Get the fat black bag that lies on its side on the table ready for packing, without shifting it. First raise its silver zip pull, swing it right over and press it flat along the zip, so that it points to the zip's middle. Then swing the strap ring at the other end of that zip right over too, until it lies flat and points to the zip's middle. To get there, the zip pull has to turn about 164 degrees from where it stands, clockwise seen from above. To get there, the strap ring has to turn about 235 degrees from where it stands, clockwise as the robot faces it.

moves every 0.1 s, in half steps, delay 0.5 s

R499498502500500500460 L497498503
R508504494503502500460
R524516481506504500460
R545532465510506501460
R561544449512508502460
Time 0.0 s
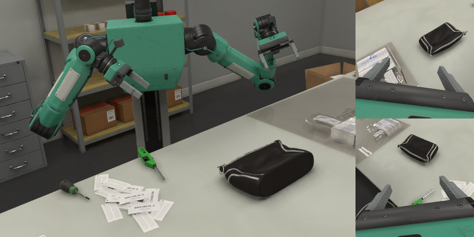C523 R470607567577562486487493401110e370642598 L599606625516555418405531502110e602652723

R570554441513510503460
R570560441514512502476
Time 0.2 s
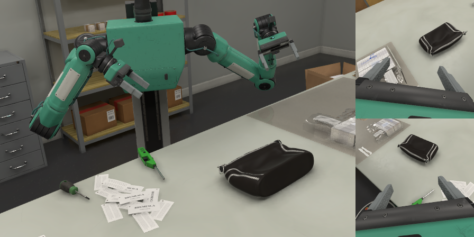C523 R470607567577562486487493401093e370642597 L599606626516555418405531502110e602652723

R570564441514512502500
R567566442514510502500e566512496
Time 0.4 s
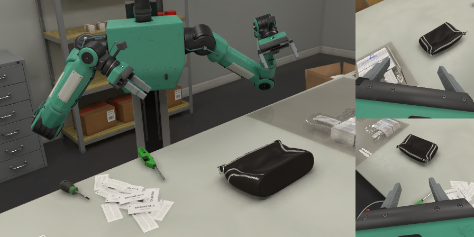C523 R474609565577562486486496401053e372643597 L599606626516555418405531502110e602652723

R565568445514510502500
R565574448514512502500
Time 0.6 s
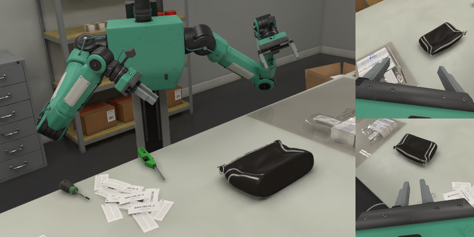C523 R481615558576564487483501402013e377643596 L599606626516555418405531502110e602652723

R564576452514512502500
R561580455514510502500
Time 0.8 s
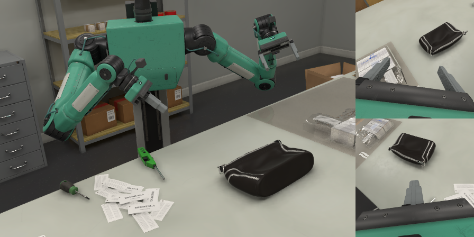C523 R489621552575565488478506403000e384644595 L599606625516555418405531502110e602652723

R556578461513510503500
R550574469513512503500
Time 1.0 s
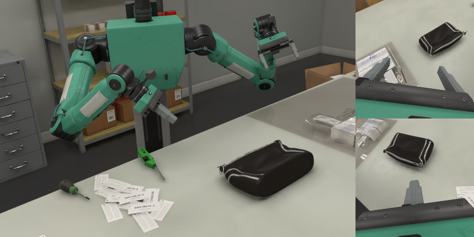C523 R496628546574566489475511404000e390645594 L599606626516555418405531502110e602652723

R539558478512510502500
R527544483508508499500
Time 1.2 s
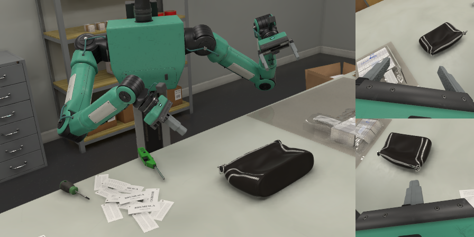C523 R503637540573568490471516406000e397646594 L599606626516555418405531502110e602652723

R515526492506506500500e526504506
hold
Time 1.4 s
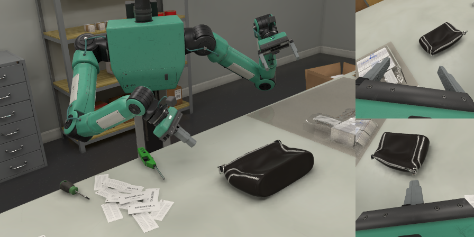C523 R510645536572569491468521408000e403646594 L599606626516555418405531502110e602652722

R499500502
hold
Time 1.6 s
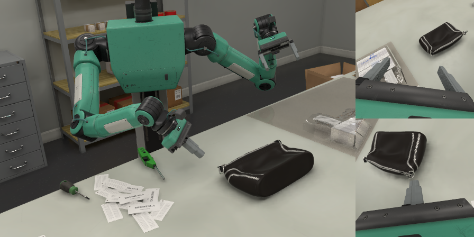C523 R515653532571570492464525410000e409646594 L599606626516555418405531502110e602652722

hold
hold
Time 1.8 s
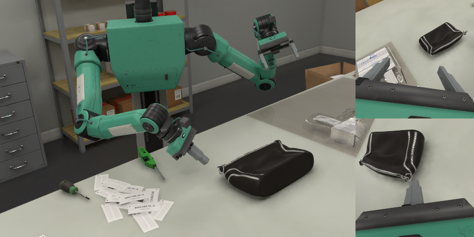C523 R518657531571570492462528412000e412646595 L599606626516555418405531502110e602652722

hold
R495496503
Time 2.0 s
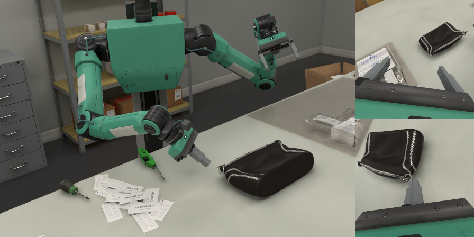C523 R518658531570571492461529412000e414646595 L599606626516555418405531502110e602652722

R495494503
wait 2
R499498502
R502500501
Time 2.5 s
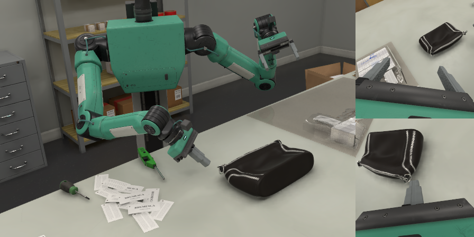C523 R518658531570571492461529412000e414647595 L599606626516555418405531502110e602652723

R510512503500502500500
R519522503503504500500
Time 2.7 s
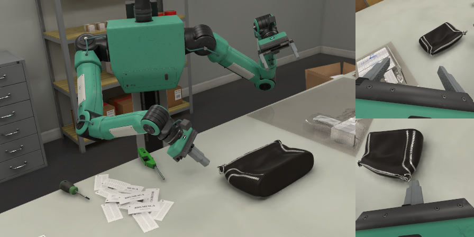C523 R518658531570571492461529412000e413647595 L599606626516555418405531502110e602652723

R523528504503504500500
R526526503
R523526504500502500500
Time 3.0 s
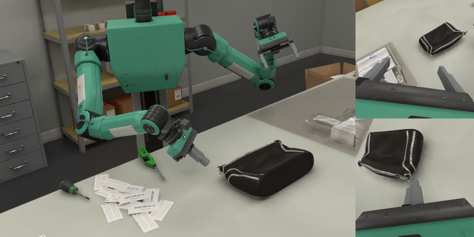C523 R518658531570571492461529412000e414647595 L599606626516555418405531502110e602652723

R520518504
R513510506
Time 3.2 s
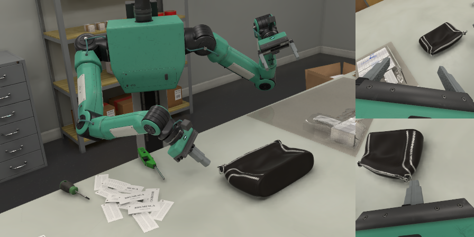C523 R519659531570571492461529412000e414647595 L599606626516555418405531502110e602652722

R506500508
R501492511
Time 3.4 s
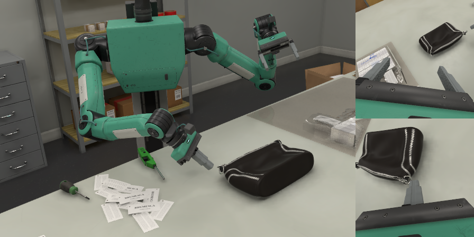C523 R522662531570571492460530414000e416647596 L599606626516555418405531502110e602652722

R497488516
R495486519
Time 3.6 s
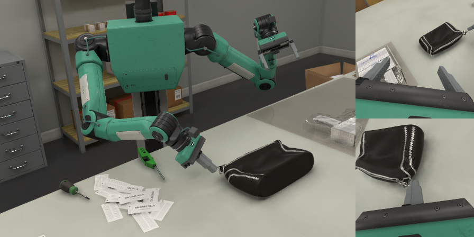C523 R524665531570571491459530414000e419648597 L599606626516555418405531502110e602652722

R495486522
R501484524
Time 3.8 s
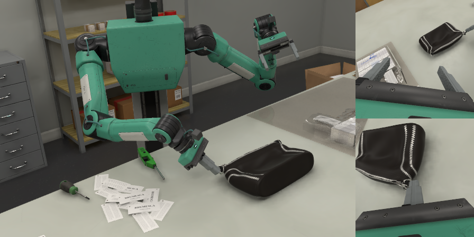C523 R526666532570571491459530414000e420648597 L599606626516555418405531502110e602652722

R503486524
R506490521
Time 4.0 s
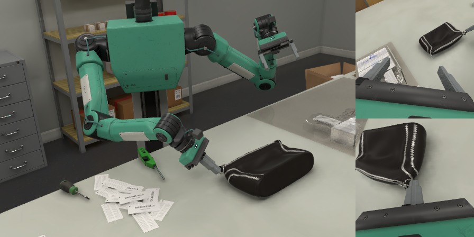C523 R527666533570571491459530414000e420648597 L599606626516555418405531502110e602652722

R509492521
R513494522
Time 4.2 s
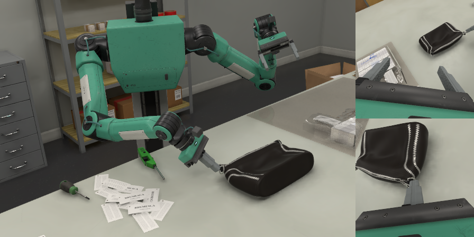C523 R526665534570571491459530414000e419649598 L599606626516555418405531502110e602652722

R516496521
R519498521e519506508
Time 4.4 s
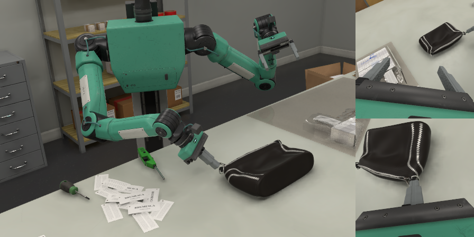C523 R526663537570571491459530414000e418649598 L599606626516555418405531502110e602652722

R522500521
R524502518
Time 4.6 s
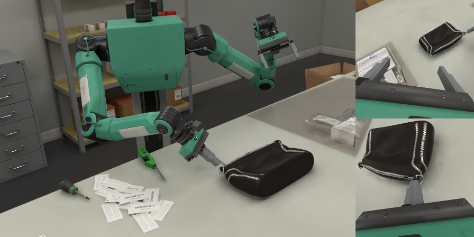C523 R527662539570571491459530414000e418650598 L599606626516555418405531502110e602652722

R524504515
R516504509
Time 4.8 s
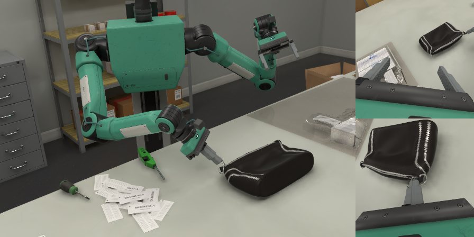C523 R529662541570571491459530414000e418650599 L599606626516555418405531502110e602652722

R506504502
R500500500
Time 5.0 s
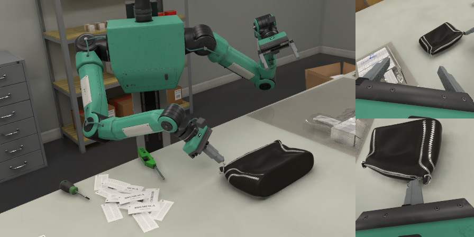C523 R531662543570571491459530414000e420651599 L599606626516555418405531502110e602652722

hold
hold
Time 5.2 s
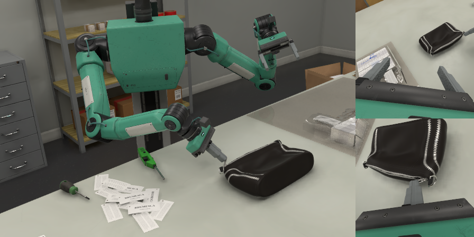C523 R534662545570571491459530414000e422651600 L599606626516555418405531502110e602652722

R496494502 L498500499500502500460
R485480511 L498508487500510497460
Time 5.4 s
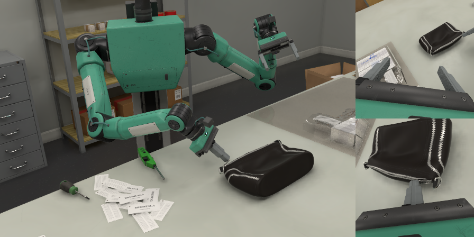C523 R536663546570571491459530414000e423651600 L599606626516555418405531502110e602652722

R472460518500500500533 L498522472501518496460
R453434515 L498538456501526496460
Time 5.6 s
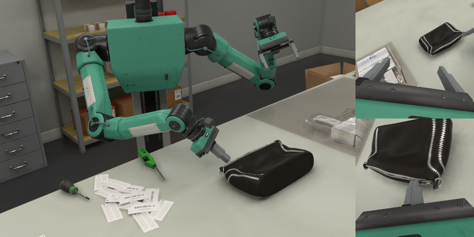C523 R536664546570571491459530414000e423651600 L599606626516555418405531502110e602652722

R444414510501500498540 L498550446502532494460
R444414505501500498540e470480480 L498558443502536494460
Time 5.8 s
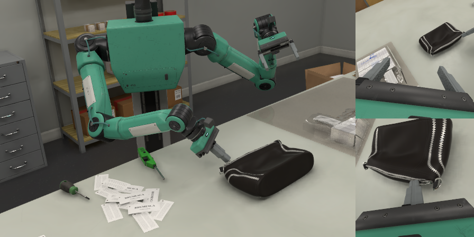C523 R536663546570571491459530414000e423651600 L599606626516555418405531502110e602652722

R449422502500500500540e477478483 L497564445502536494473
R459438502500500500540e483480486 L495566446502536494500
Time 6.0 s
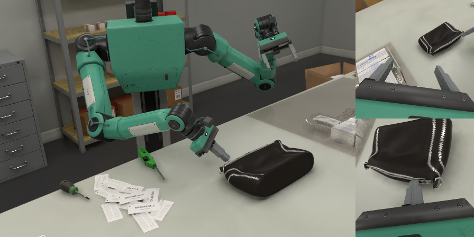C523 R535662546570571491459530414000e422651600 L599607624514555418405531505084e602652723

R472456502500500500528 L494566448502536494500
R485478503 L493568450502536494500
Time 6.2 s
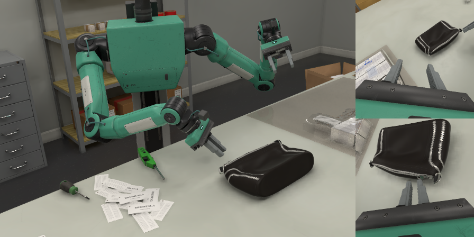C523 R531656548570571491459530414023e419651599 L599611619508556417406533513045e601653723

R493490502 L493568452502536494500
L493566455500536494500
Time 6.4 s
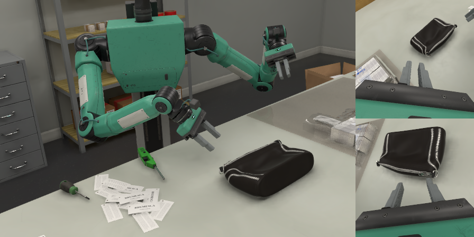C523 R525647548571570491459530414063e415649597 L599617613498557418410535526005e601654723

L492570454500536494500
L489570457502534494500
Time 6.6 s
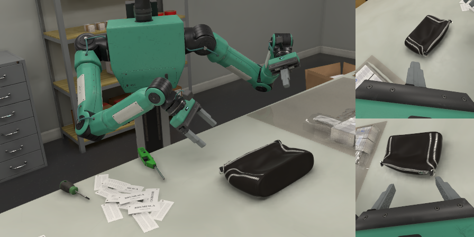C523 R520640548570570491459530414102e412647595 L599625607489558419415536538000e601654722

L489568460504534493500
L490564465502536494500
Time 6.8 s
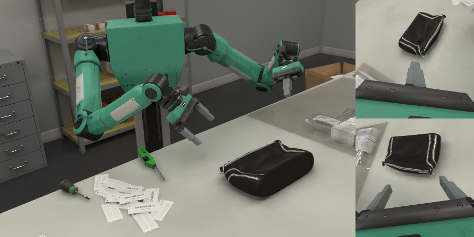C523 R519637548570570491458530414110e412646595 L599633601479559422421537549000e602653720

L489556470502534494500
L490544478501528496500
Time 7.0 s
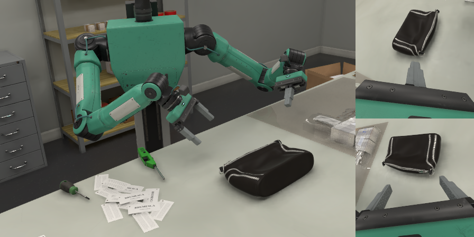C523 R518637548570571491459530414110e411646595 L598640596470560425429539559000e603652718

L492530485501520496500
L495514493500510497500
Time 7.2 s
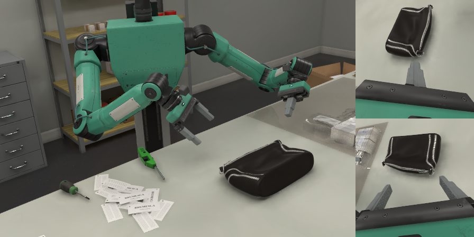C523 R519637548570571491459530414110e411646595 L597648591462561430438540568000e605651714

hold
hold
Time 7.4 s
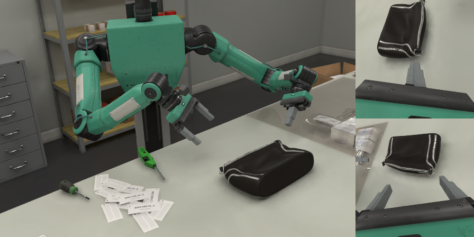C523 R519637548570571491459530414110e411646595 L596655587454562437449540576000e607650709

hold
hold
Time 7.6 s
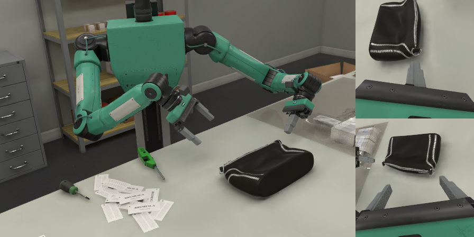C523 R519637548570571491459530414110e411646595 L596661584449564442458540581000e608650704

hold
L497496503
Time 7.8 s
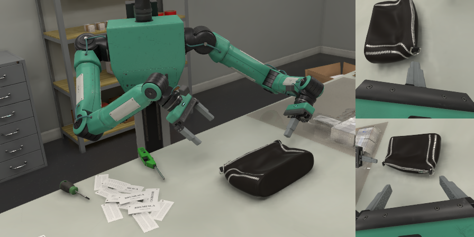C523 R519637548570571491459530414110e411646595 L595663583447564445463541583000e608650702

hold
L497496503
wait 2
L492510494502502501500
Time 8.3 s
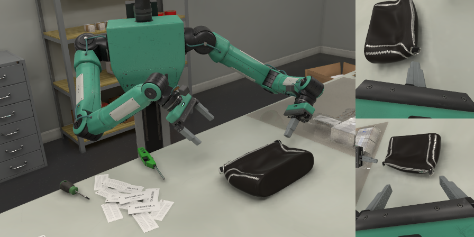C523 R519637548570571491459530414110e411646595 L595663583447564445462541583000e608650702

L487522484
L482528477503502503500
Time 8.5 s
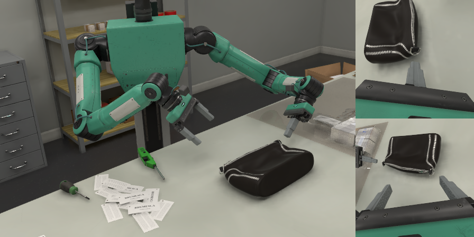C523 R519637548570571491459530414110e411646595 L595663583447564445462541583000e608650703

L482526477
L484520481
L484514484500500500500
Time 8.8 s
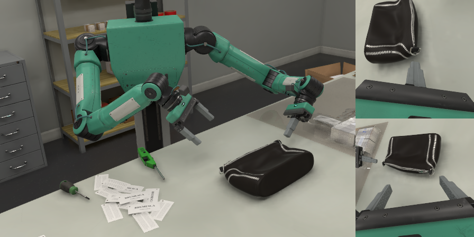C523 R519637548570571491459530414110e411646595 L595663583447564445462541583000e608650703

L488508490
L490502494
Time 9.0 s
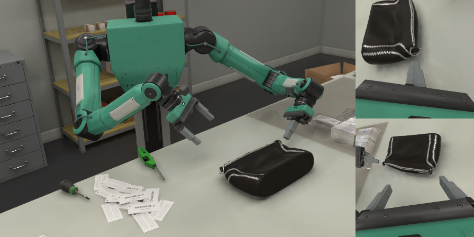C523 R519637549570571491459530414110e411646595 L594665581446564446463540584000e608650701

L490496499
L490490502
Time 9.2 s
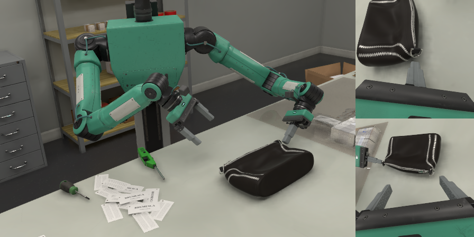C523 R519637548570571491459530414110e411646595 L592668579445564447463538585000e607652698

L495490506
L499490510
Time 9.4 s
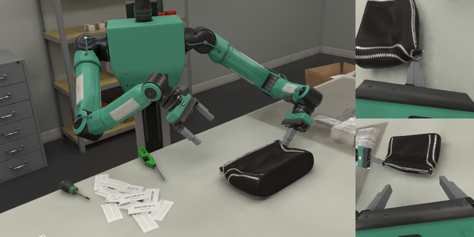C523 R519637548570571491459530414110e411646595 L591670577445564447463538585000e606653696

L501490511
L501488511
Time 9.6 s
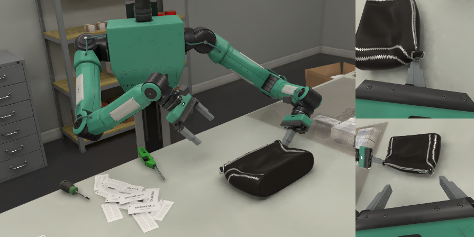C523 R519637548570571491459530414110e411646595 L590671576445564447463538585000e606653696

L498486512e500502503
L497484513501498498500
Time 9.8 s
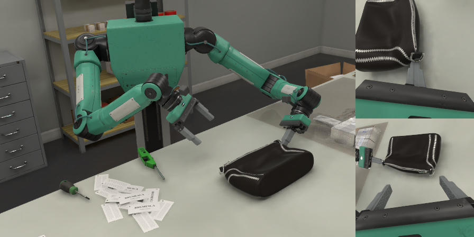C523 R519637548570571491459530414110e411646595 L589670576445564447463538585000e606653696

L495482512500490494500
L494478510499482489500
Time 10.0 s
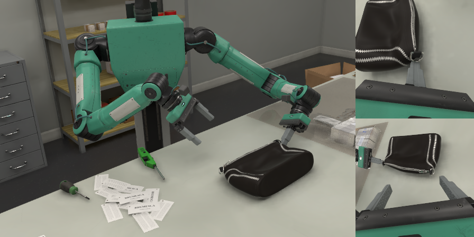C523 R519637548570571491459530414110e411646595 L589670577445564447463538585000e606653696

L491480511499478486500
L489482507499478483500
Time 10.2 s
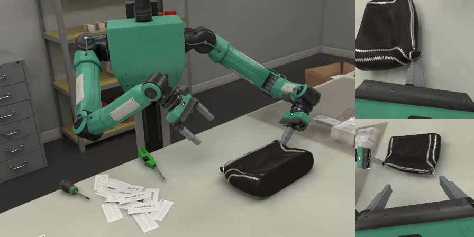C523 R519637548570571491459530414110e411646595 L589669578445564447463538585000e607652697

L486484504499478483500
L484486500497478482500
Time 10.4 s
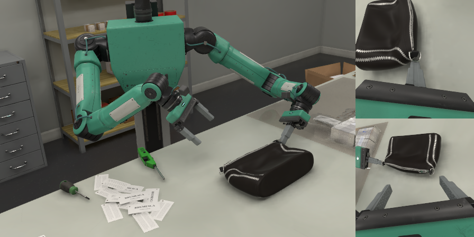C523 R519637548570571491459530414110e411646595 L589667579446565447462538584000e607652698

L483488499497480482500
L483490496497480482500
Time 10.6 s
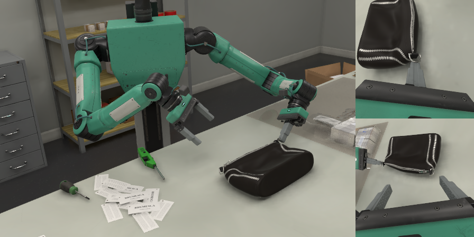C523 R519637548570571491459530414110e411646595 L589665580452567443459540582000e608651701

L481490495497480482500
L481490492497482485500
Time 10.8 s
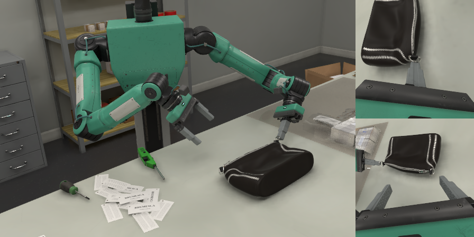C523 R518637549570570491459530414110e411646595 L588664580461569439455543578000e608649704

L479492488498488490500
L478496486
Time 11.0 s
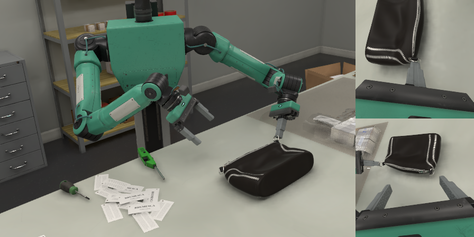C523 R519637548570571491459530414110e411646595 L587662580470571436451546574000e609648705

L480500486
L485500487
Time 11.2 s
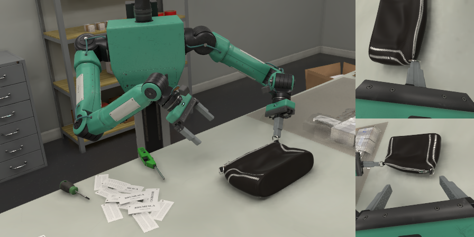C523 R519637549570571491459530414110e411646595 L585662580480572433449550570000e609648705

L488502490
L492504494
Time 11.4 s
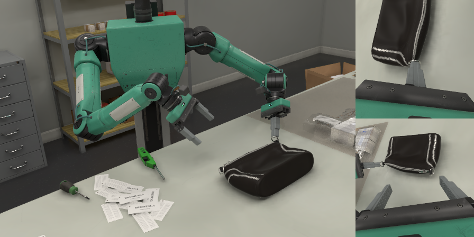C523 R519637548570571491459530414110e411646595 L583661579489572432448554566000e609649703

L495502496
hold
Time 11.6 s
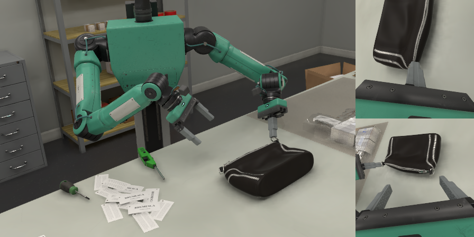C523 R519637548570571491459530414110e411646595 L581661577492572431447555564000e608650700

hold
hold
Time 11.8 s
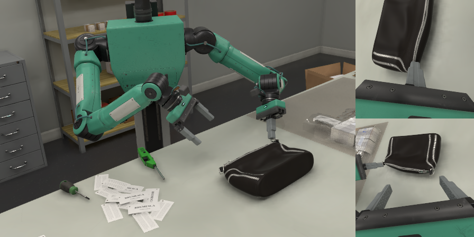C523 R519637548570571491459530414110e411646595 L579661575491572431447555564000e608651698

L494484510
L490466521498500499533
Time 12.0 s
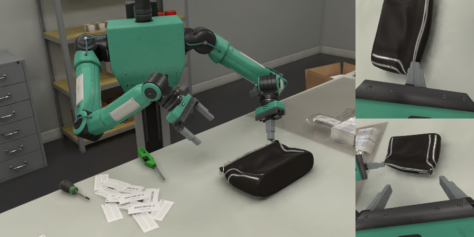C523 R519637548570571491459530414110e411646595 L579662574491572431447555565000e607652697

L493448533e511482512
L498436546501500498540e516474519
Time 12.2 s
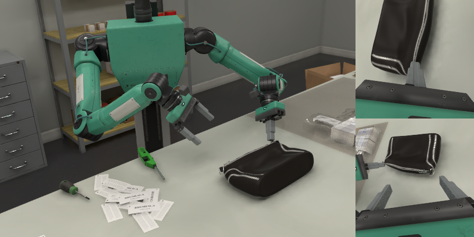C523 R519637548570571491459530414110e411646595 L579662574491572431447555564000e607652697

L504430551502500501540
L509430552500500500540
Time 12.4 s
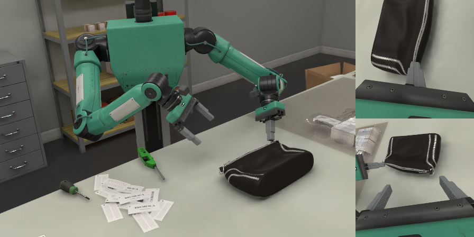C523 R519637548570571491459530414110e411646595 L578662574491572431447555565000e607652697

L509438545500500500540
L509446542500500500526
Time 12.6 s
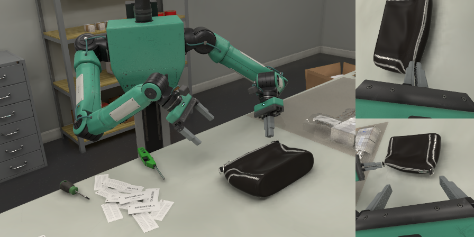C523 R519637548570571491459530414110e411646595 L577657577492572431447556564015e608650697

L505458531
L502468523
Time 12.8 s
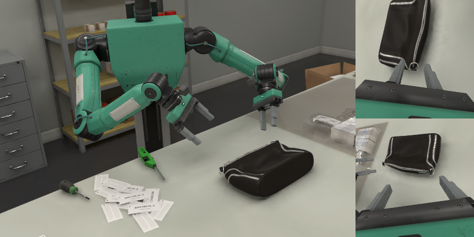C523 R519637548570570491459530414110e411646595 L578650582492572431447556564055e610648700

L500482513
hold
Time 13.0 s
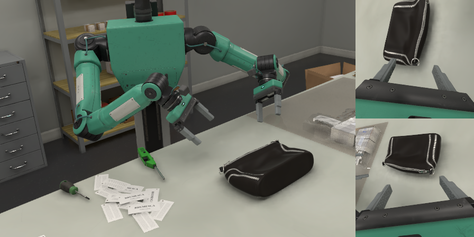C523 R519637549570570491459530414110e411646595 L579643587492572431447556564095e611644703

L499498502
hold
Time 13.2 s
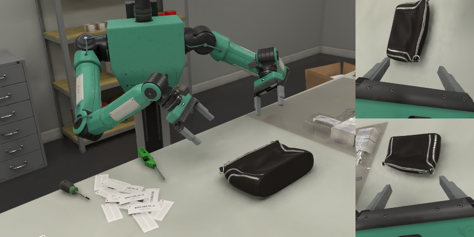C523 R519637548570570491459530414110e411646595 L580638591491572431447555564110e612642705

hold
hold
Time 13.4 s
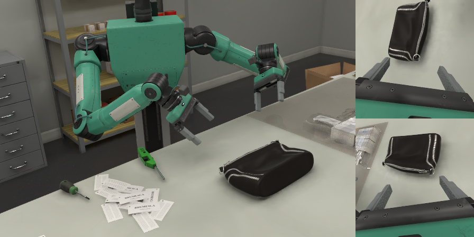C523 R519637548570570491459530414110e411646595 L580635593491572431447556564110e613642706

hold
hold
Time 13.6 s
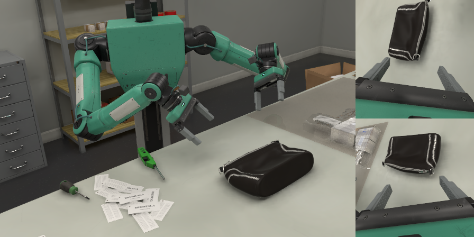C523 R519637548570571491459530414110e411646595 L580635593491572431447555564110e613641707

hold
hold
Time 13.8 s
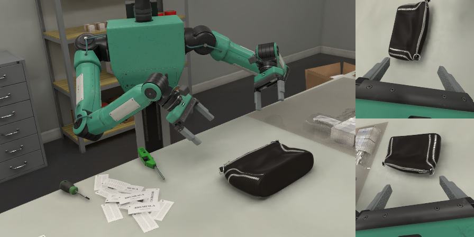C523 R519637548570571491459530414110e411646595 L580635593491572431447555564110e613641707

hold
hold
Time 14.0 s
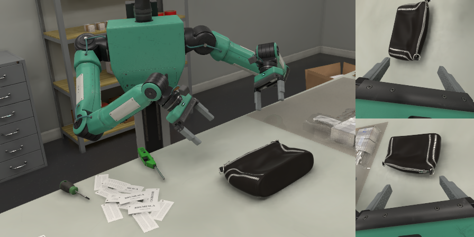C523 R519637548570571491459530414110e411646595 L580635593491572431447555564110e613641707

hold
hold
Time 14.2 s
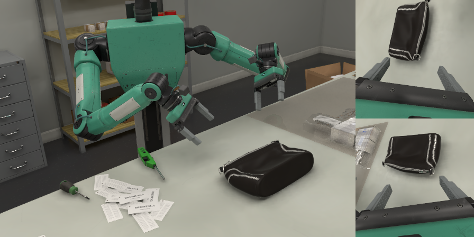C523 R519637548570571491459530414110e411646595 L580635593491572431447555564110e613641707

done
